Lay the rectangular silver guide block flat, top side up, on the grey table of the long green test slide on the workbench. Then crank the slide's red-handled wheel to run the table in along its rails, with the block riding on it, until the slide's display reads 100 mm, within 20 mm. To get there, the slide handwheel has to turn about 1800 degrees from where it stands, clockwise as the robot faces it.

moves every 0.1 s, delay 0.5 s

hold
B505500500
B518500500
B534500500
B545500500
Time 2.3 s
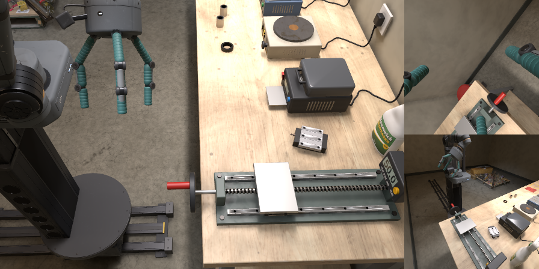C552 R461624360501575434402514515128e404574394

B547500500
B540500500
B527500500
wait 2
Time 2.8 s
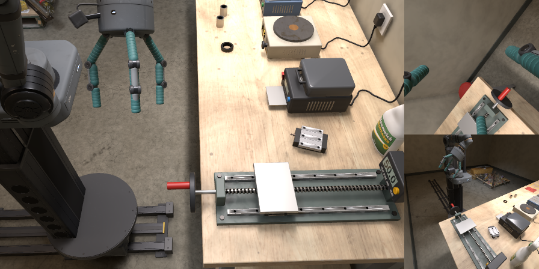C552 R470623361502575434402515515128e411574394

hold
hold
hold
hold
hold
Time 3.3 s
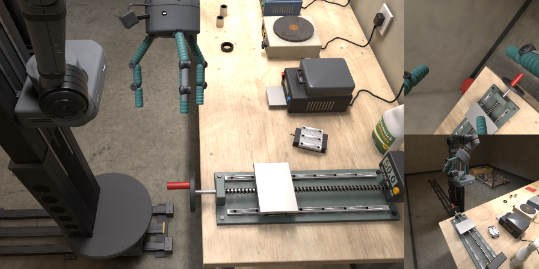C552 R487624361501575434402514515128e429574395

hold
hold
hold
hold
R502501501
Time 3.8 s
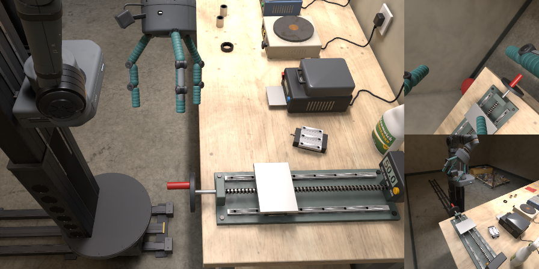C552 R486624361501575434402514515128e428574394

R507503502501498501500
R514506504501496503500
R521509506501494504500
R528512508502493504500
R535516511503491505500e527503510
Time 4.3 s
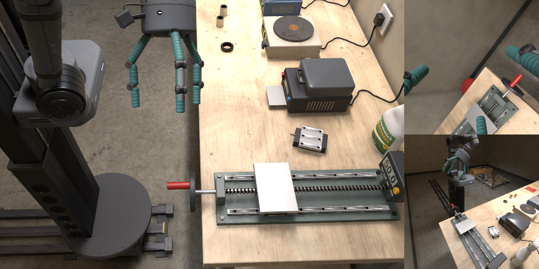C552 R486624361501575434402514515128e428574394

R540520513504489505500e530503512
R546523517505487505500e534506513
R549527519505486505500e537509514
R552530520506486505500e540510515
R555534523507485504500e541511515
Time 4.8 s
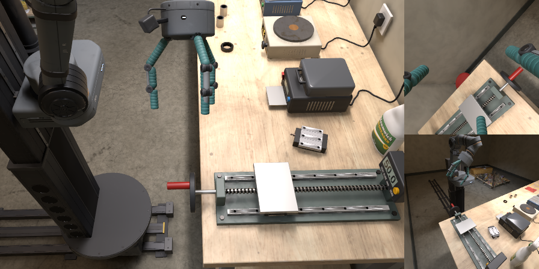C552 R497628364502577437400508505128e437575397

R557537526507484503500e541514515
R556539527507484502500e540516515
R556541528508484501500e538517515
R555542529508484499500e536519515
R553542528508485498500e533520515
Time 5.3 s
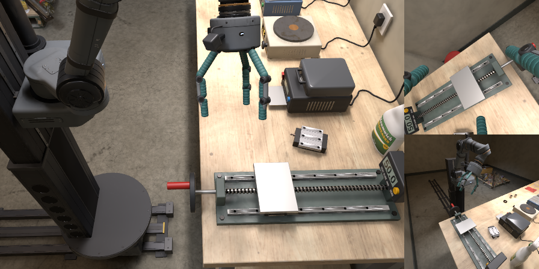C552 R523643374507584446402497482128e457579404

R550541527507486496500e531521514
R546540526507487495500e527521513
R541538524507489494500e523521511
R538535522506490494500e520522510
R534532519504491494500e516522510
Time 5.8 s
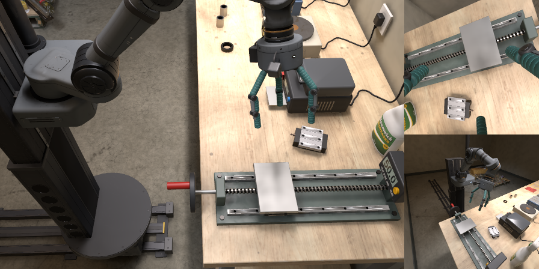C552 R554666389517591462411497454128e481589413

R529529516504493493500e513520509
R524526513503494493500e509517508
R520522510502495494500e507516507
R516518507502496495500e505515506
R513515505501497495500e503511505
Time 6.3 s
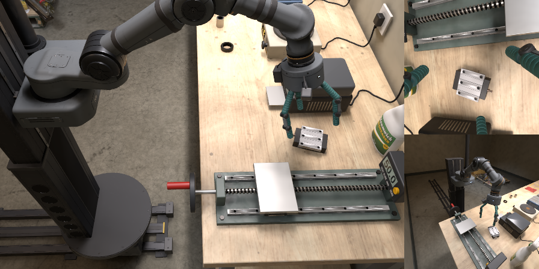C552 R577687402529593478423509437128e497603420

R509512504501498496500e502508503
R506508503501499497500e501506502
R503503501500499498500e500503502
hold
R500500500
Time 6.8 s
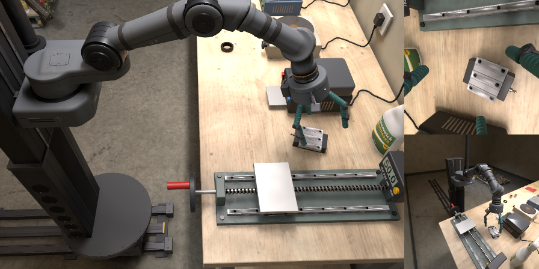C552 R588700408540591486430520431128e503614424

hold
hold
R501508502
R502516503500500500496
R504524503
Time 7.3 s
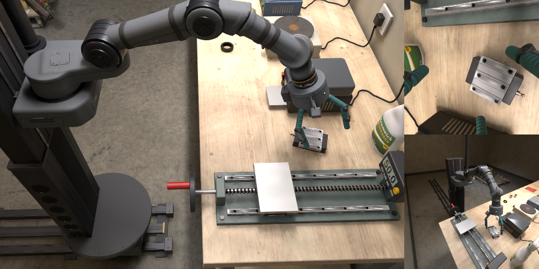C552 R590703409544589487433523430128e503617425

R505527501500500500482
R505524499
R505516498
R503508499
hold
hold
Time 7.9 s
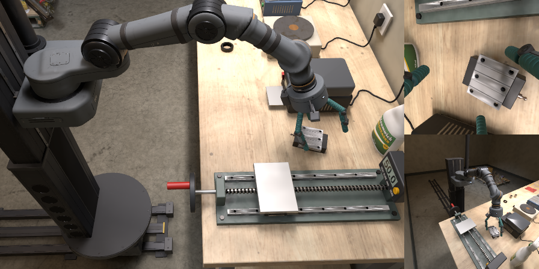C552 R591709410543589487433523430124e505621426

R500500500500500500460
R500500500500501500460
R500500500500500500460
R500500500500500500460
R500500500500500500460
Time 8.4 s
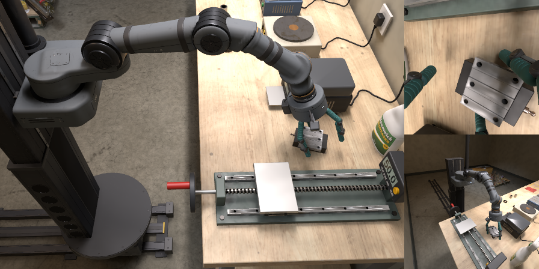C552 R593717410543589487433523430110e507628425

R500500501500500500490
R500500500500500500490
R500500500500500500490
hold
hold
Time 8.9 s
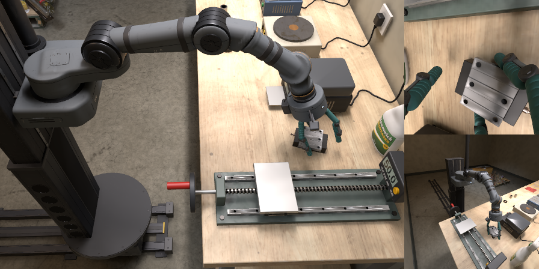C552 R593717410543589487432522430094e507628425

hold
hold
R499490499500501500500
R498479497500503500500
R497461494500505499500
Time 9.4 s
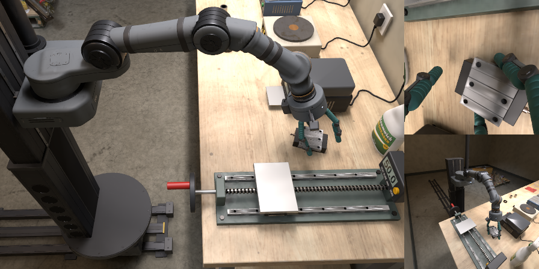C552 R593717410543589487432522430093e507628425

R492448492500508500500
R487447485500512500500
R482455477500516500500
R475470467500520500500
R470480461500524500500
R467489458500526500500e492493495
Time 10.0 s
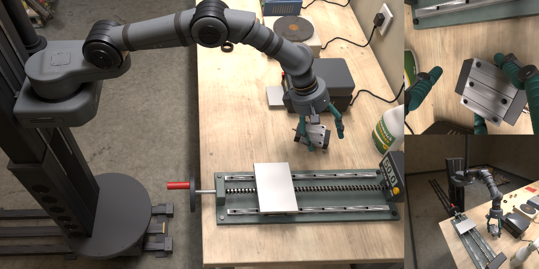C552 R592707408543589484428523434093e506622426

R467492459500526501500e493498494
R466496459500526501500
R467497458500525500500
R466498458500526500500
R466499459500526500500
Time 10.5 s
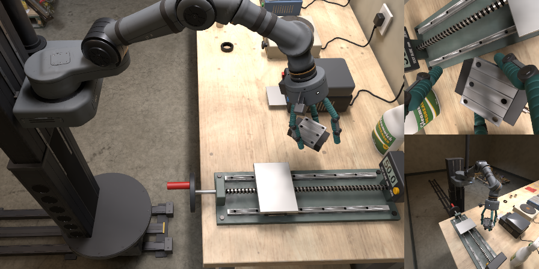C552 R580690392535589470410523464093e499609425

R468502462500524500500
R471505466500522501500
R480508477500517501500
R489510488500511500500
R496505497500505499500
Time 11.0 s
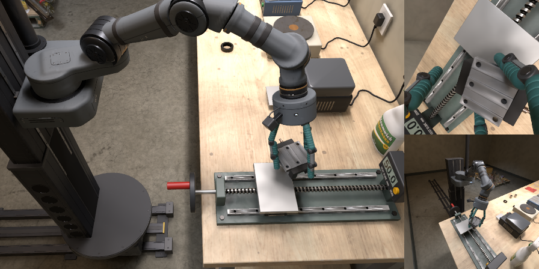C552 R562690369516589457403523512093e496609419

R498499501
R499496502501500500500
hold
hold
R499501503501500500500
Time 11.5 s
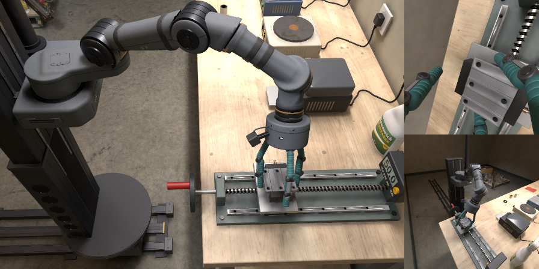C552 R551696355501589454412523542093e497614411

R498504504
R498506503
R498505502
hold
hold
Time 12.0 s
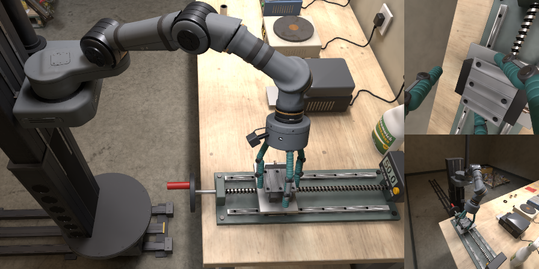C552 R551696355501589454412523542093e497614410

hold
hold
hold
R499497501
hold
hold
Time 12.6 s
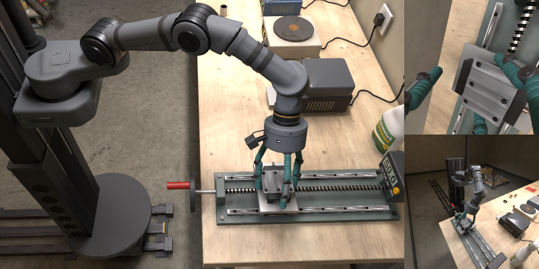C552 R551699356501589455412523542093e498616411

R499498501
R499500501
R499502501
R499497501
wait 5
R499497500500500500527
R499499500
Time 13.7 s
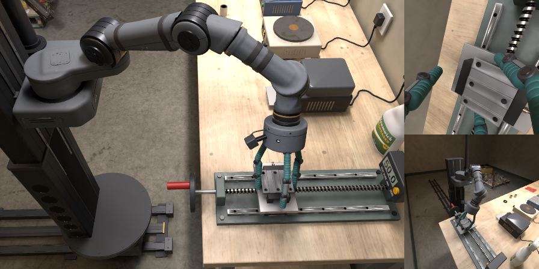C552 R551699356501589455412522542093e498615411

R499501501
hold
R500501500
hold
hold
hold
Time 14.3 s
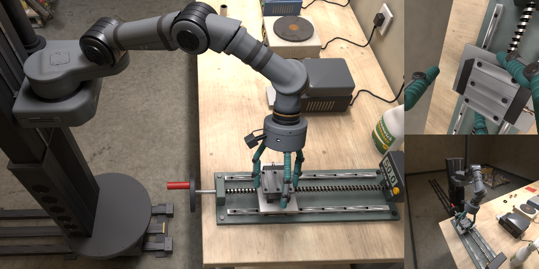C552 R550698356501589454412523542105e498615411

hold
hold
R501500500
hold
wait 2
R500491501500498498500
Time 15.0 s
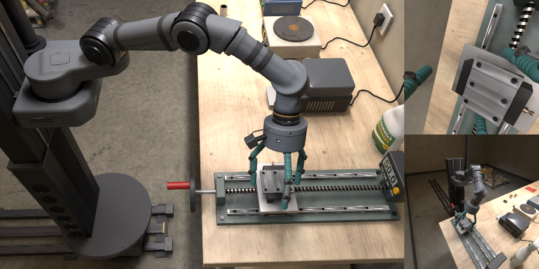C552 R550699356501589455412522543120e498615411

R499479503500495496497
R495467505499491494500
R490462506498487492492
R481472505496482491500
R472488504494478491489
R467497503493476492500
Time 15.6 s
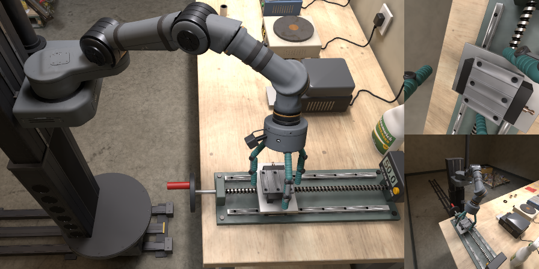C552 R551698356502589455412523542120e497614411

R465500503493476492488
R465502503493477492500
R466502503492478491489
R466501504491478490500
R466501505490479489491
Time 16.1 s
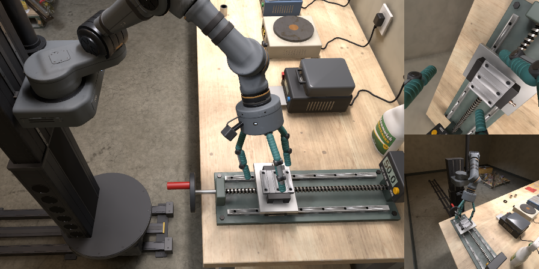C552 R543683358529584454409539513107e476594419

R467501504489480489500
R467501503488480488493
R467500503488481487500
R467500503487482486494
R467500503487483485500e461533447
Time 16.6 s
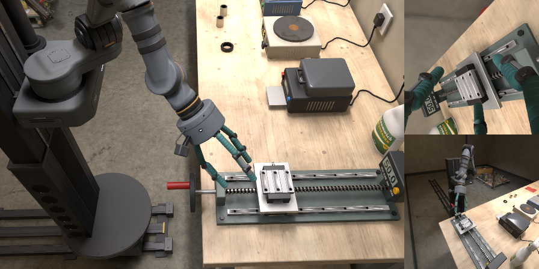C552 R523683360562568461422553467088e455586417

R466500503487483484494e457537442
R467502501486483484500e456541445
R470508501486484484500e458548450
R476519502487485484500
R484530501488488485500e474568457
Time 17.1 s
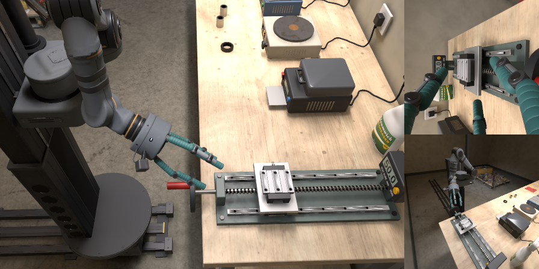C552 R504683362587542475453554430075e437595398

R492535499492493490500
R497532496497497496500
R500526498499499499497
R500520498
R500511497
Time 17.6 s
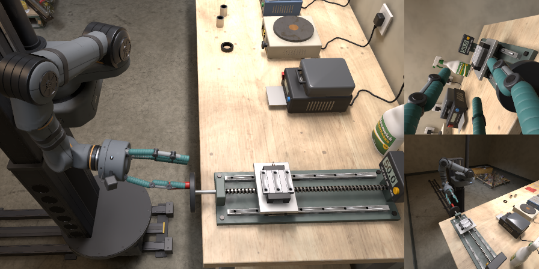C552 R487686363599510496492541409069e415620371

hold
hold
R500500501
hold
hold
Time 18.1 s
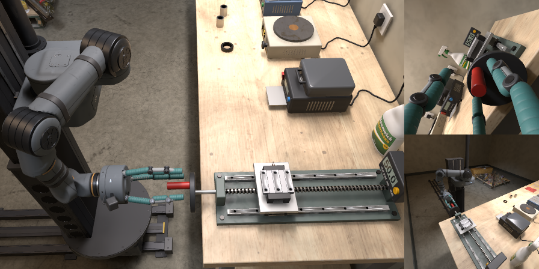C552 R485702363600498503503534406066e411644361

R500500496500500500460
R499500494500500500460
R499500495500500500460
R499500498500500500460
R500500500500500500460
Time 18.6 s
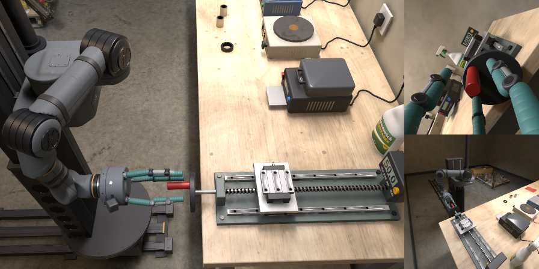C552 R485702362600499503503534406066e411644361

R500500501500500500460
R500500500500500500467
hold
R500501499
hold
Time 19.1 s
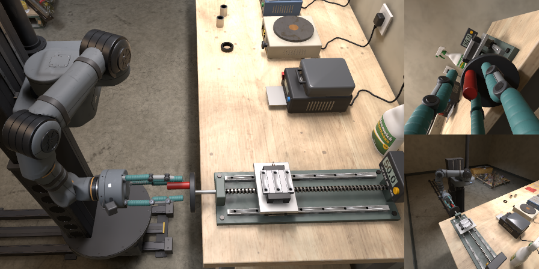C552 R485702360600499503503534406042e411644360

hold
R500501495
R500502490
R500505482
R501511473
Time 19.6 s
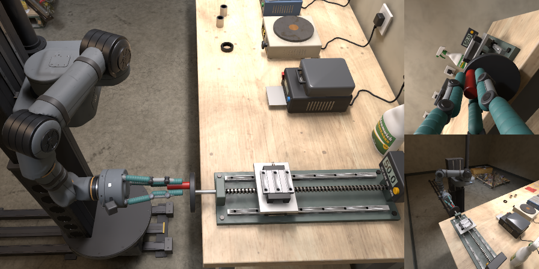C552 R485702360600499503503534406020e411644360

R501523470
R501534474
R501538491
R500536504
R500531517
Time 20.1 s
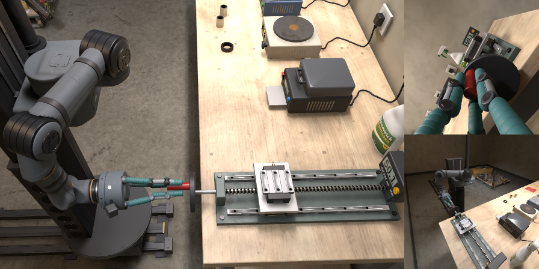C552 R485702359600498505506535406020e412645358

R500523527
R500510533
R500498535
R501485535
R501472529
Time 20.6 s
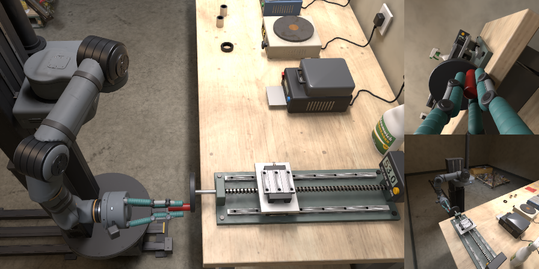C552 R485717352600498503504535406020e413660354

R501462516
R501459501
R501466484
R501474473
R501487464
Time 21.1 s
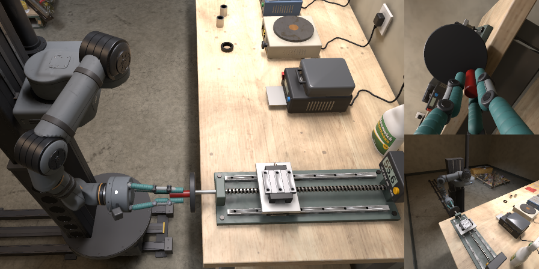C552 R484721366600501500500536407020e408661362

R501499461
R501514462
R501526466
R501537477
R501539494
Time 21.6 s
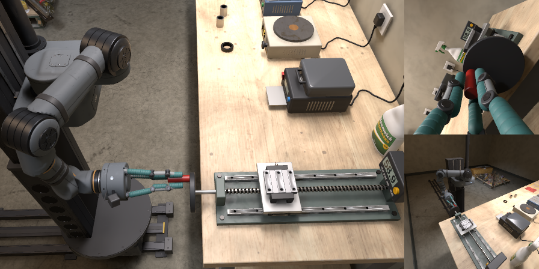C552 R485704366600501505504535407020e410644361

R501534509
R500529520
R500519529
R500508535
R501494536
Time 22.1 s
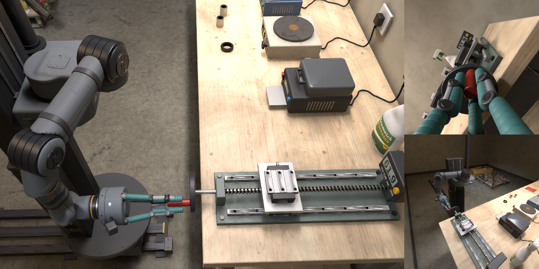C552 R485711351600498504505535406020e413654353

R501481534
R501469525
R501461513
R501461495
R501467481
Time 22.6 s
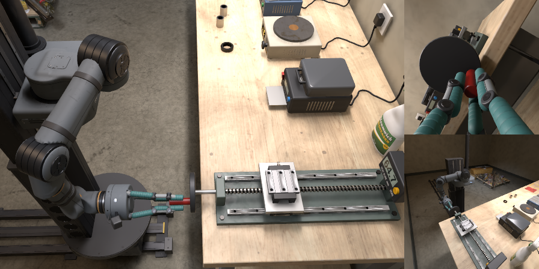C552 R484722360600499500500535406020e409664359

R501478470
R501489463
R501504461
R501517463
R501529470
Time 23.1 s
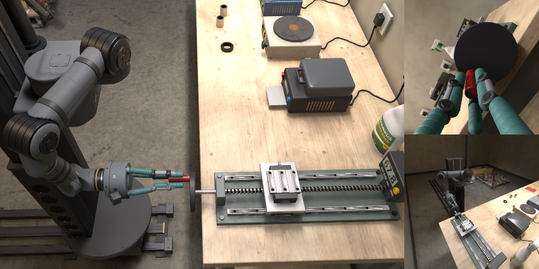C552 R484708370600502503502535406020e408649363

R501537482
R500538499
R500534512
R500525519
R501515521
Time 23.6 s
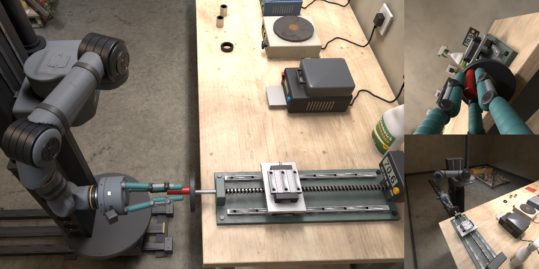C552 R485704354600499506506535406020e413646354

R501509518
R501504515
hold
R501502508
hold
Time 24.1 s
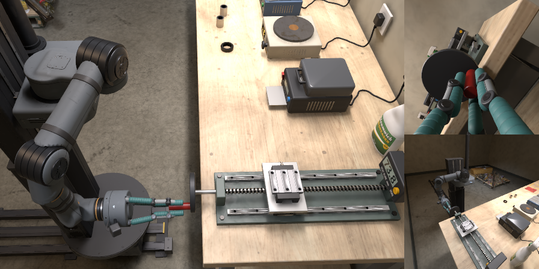C552 R485720355600498502503535406020e411663355

hold
R501501510
R501500515
R501496522
R501490526
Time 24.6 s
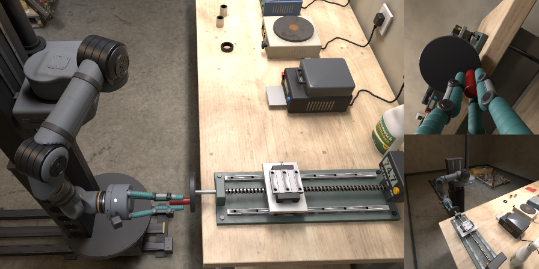C552 R485722359600499501501535406019e410664357

R501478526
R501467522
R501459508
R501461492
R501471477
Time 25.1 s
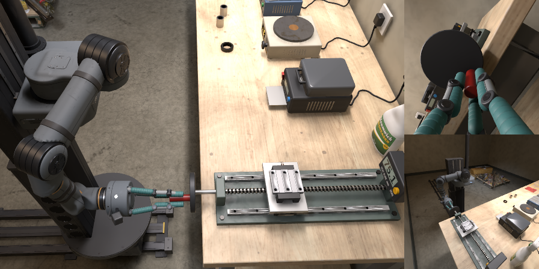C552 R484722362600500500500535406020e408663359

R501481468
R501494462
R501506461
R501520465
R501532471
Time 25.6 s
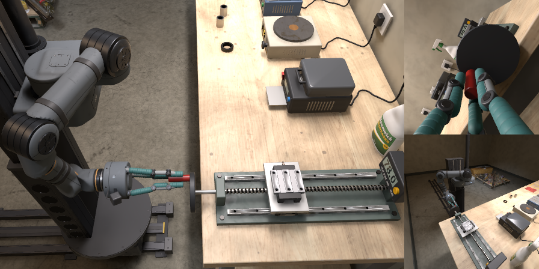C552 R484707369600502503503535406020e408648361

R501538488
R500537502
R500531515
R500524525
R500513532
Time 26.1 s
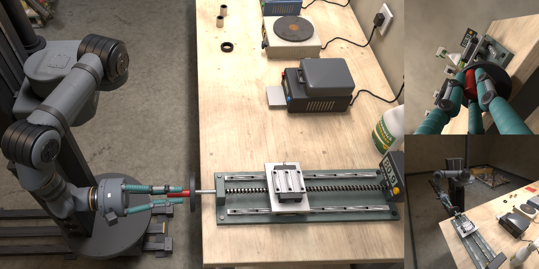C552 R485705353600499505505535406020e412647353

R500501535
R500487535
R501474530
R501464519
R501458505
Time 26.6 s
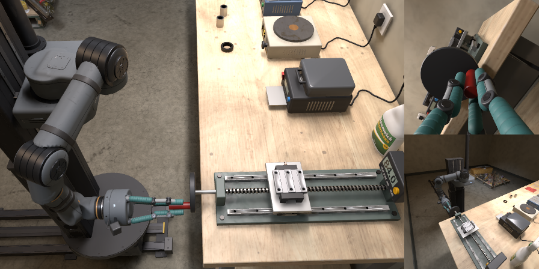C552 R485721356600498501502535406020e410664355

R501465487
R501472475
R501484466
R501496461
R501511462
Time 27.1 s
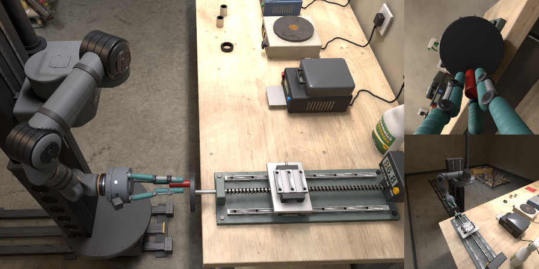C552 R484714370600502503502535406020e407654361

R501523465
R501536474
R501539490
R500535506
R500531517
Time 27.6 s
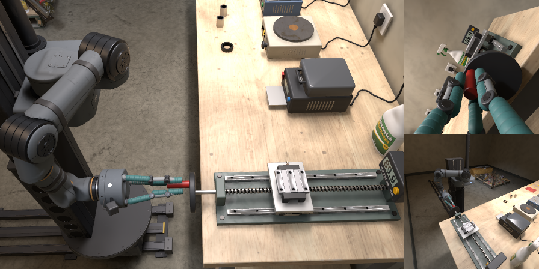C552 R485702360600499505505535406020e411644356

R500521527
R500511534
R500497535
R501484534
R501471527
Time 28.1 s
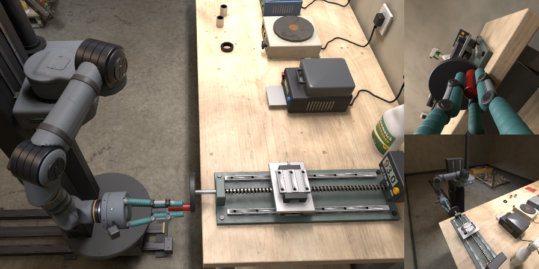C552 R485717352600498503504535406020e411660351

R501461517
R501460498
R501466484
R501477476
R501487474
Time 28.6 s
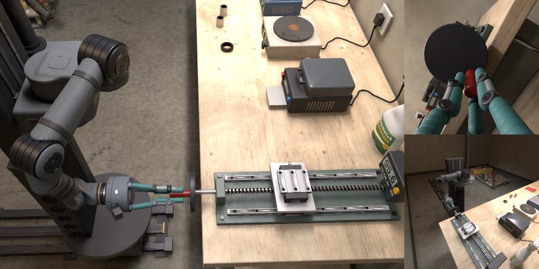C552 R484721366600502501500536407020e407661360

R501495477
R501499482
R501501486
hold
hold
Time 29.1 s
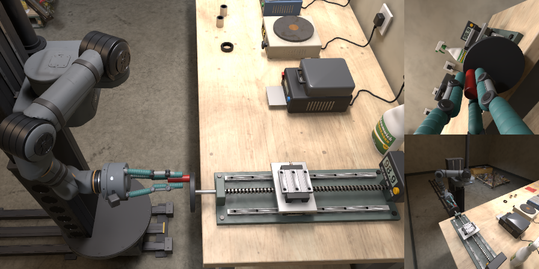C552 R485704366600501505504535407020e408645358

hold
R500501499500500500500
hold
hold
hold
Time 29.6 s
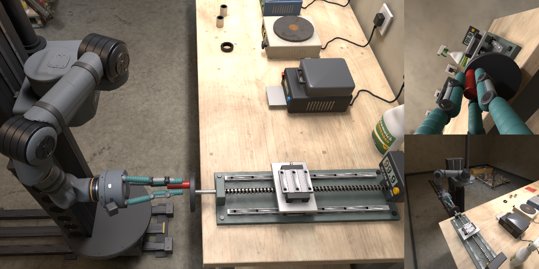C552 R485702361600499505505535406019e410644355

R500500500
hold
hold
hold
R500500499500500500531
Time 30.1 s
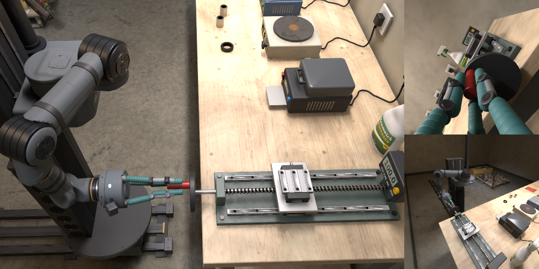C552 R485702361600499505505535406019e410644356

R500501497499501500500
R499501494499502501500
R499501496
R500500499
hold
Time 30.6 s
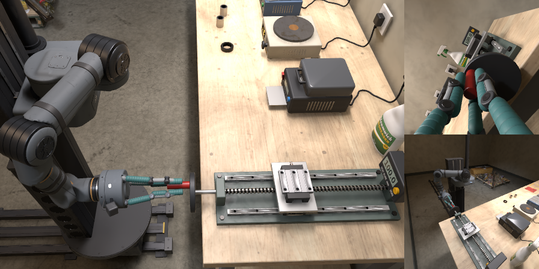C552 R485702361600499505505535406019e410644356

R499500500
R492500500
R484500500
R474498499
R466495498500500500504
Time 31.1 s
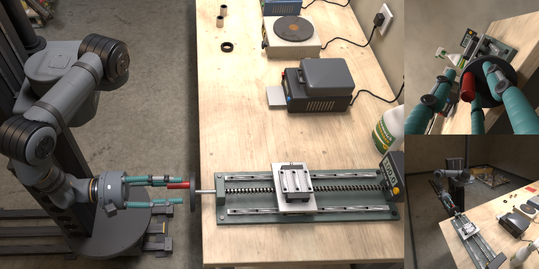C552 R485703359600500503503534406050e410644356

R466489497
R471483496500500500506
R479485497
R488490498
R495495499
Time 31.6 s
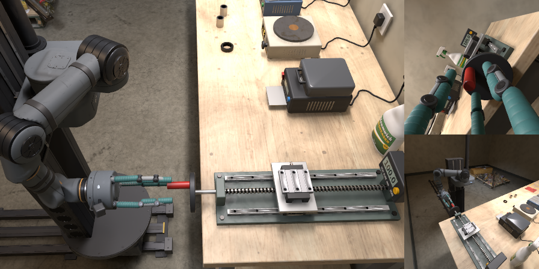C552 R476702359600500502502534406050e403644357

hold
hold
hold
hold
hold
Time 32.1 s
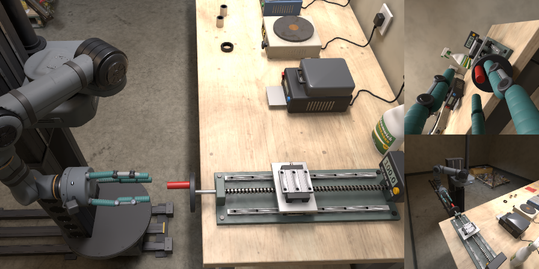C552 R464695357600500502502534406056e393637360

hold
hold
hold
hold
hold
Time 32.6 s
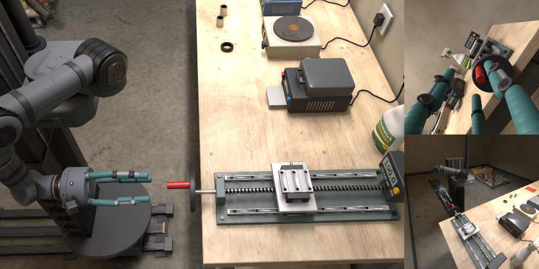C552 R464695357600500502502534406056e393637360

hold
hold
hold
hold
hold
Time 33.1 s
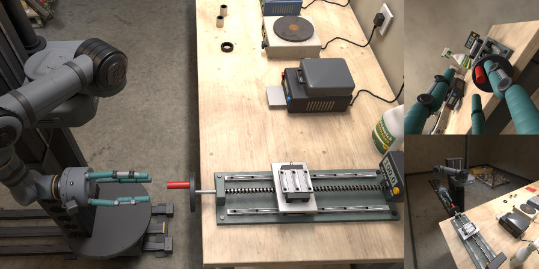C552 R464695357600500502502534406056e393637360

done
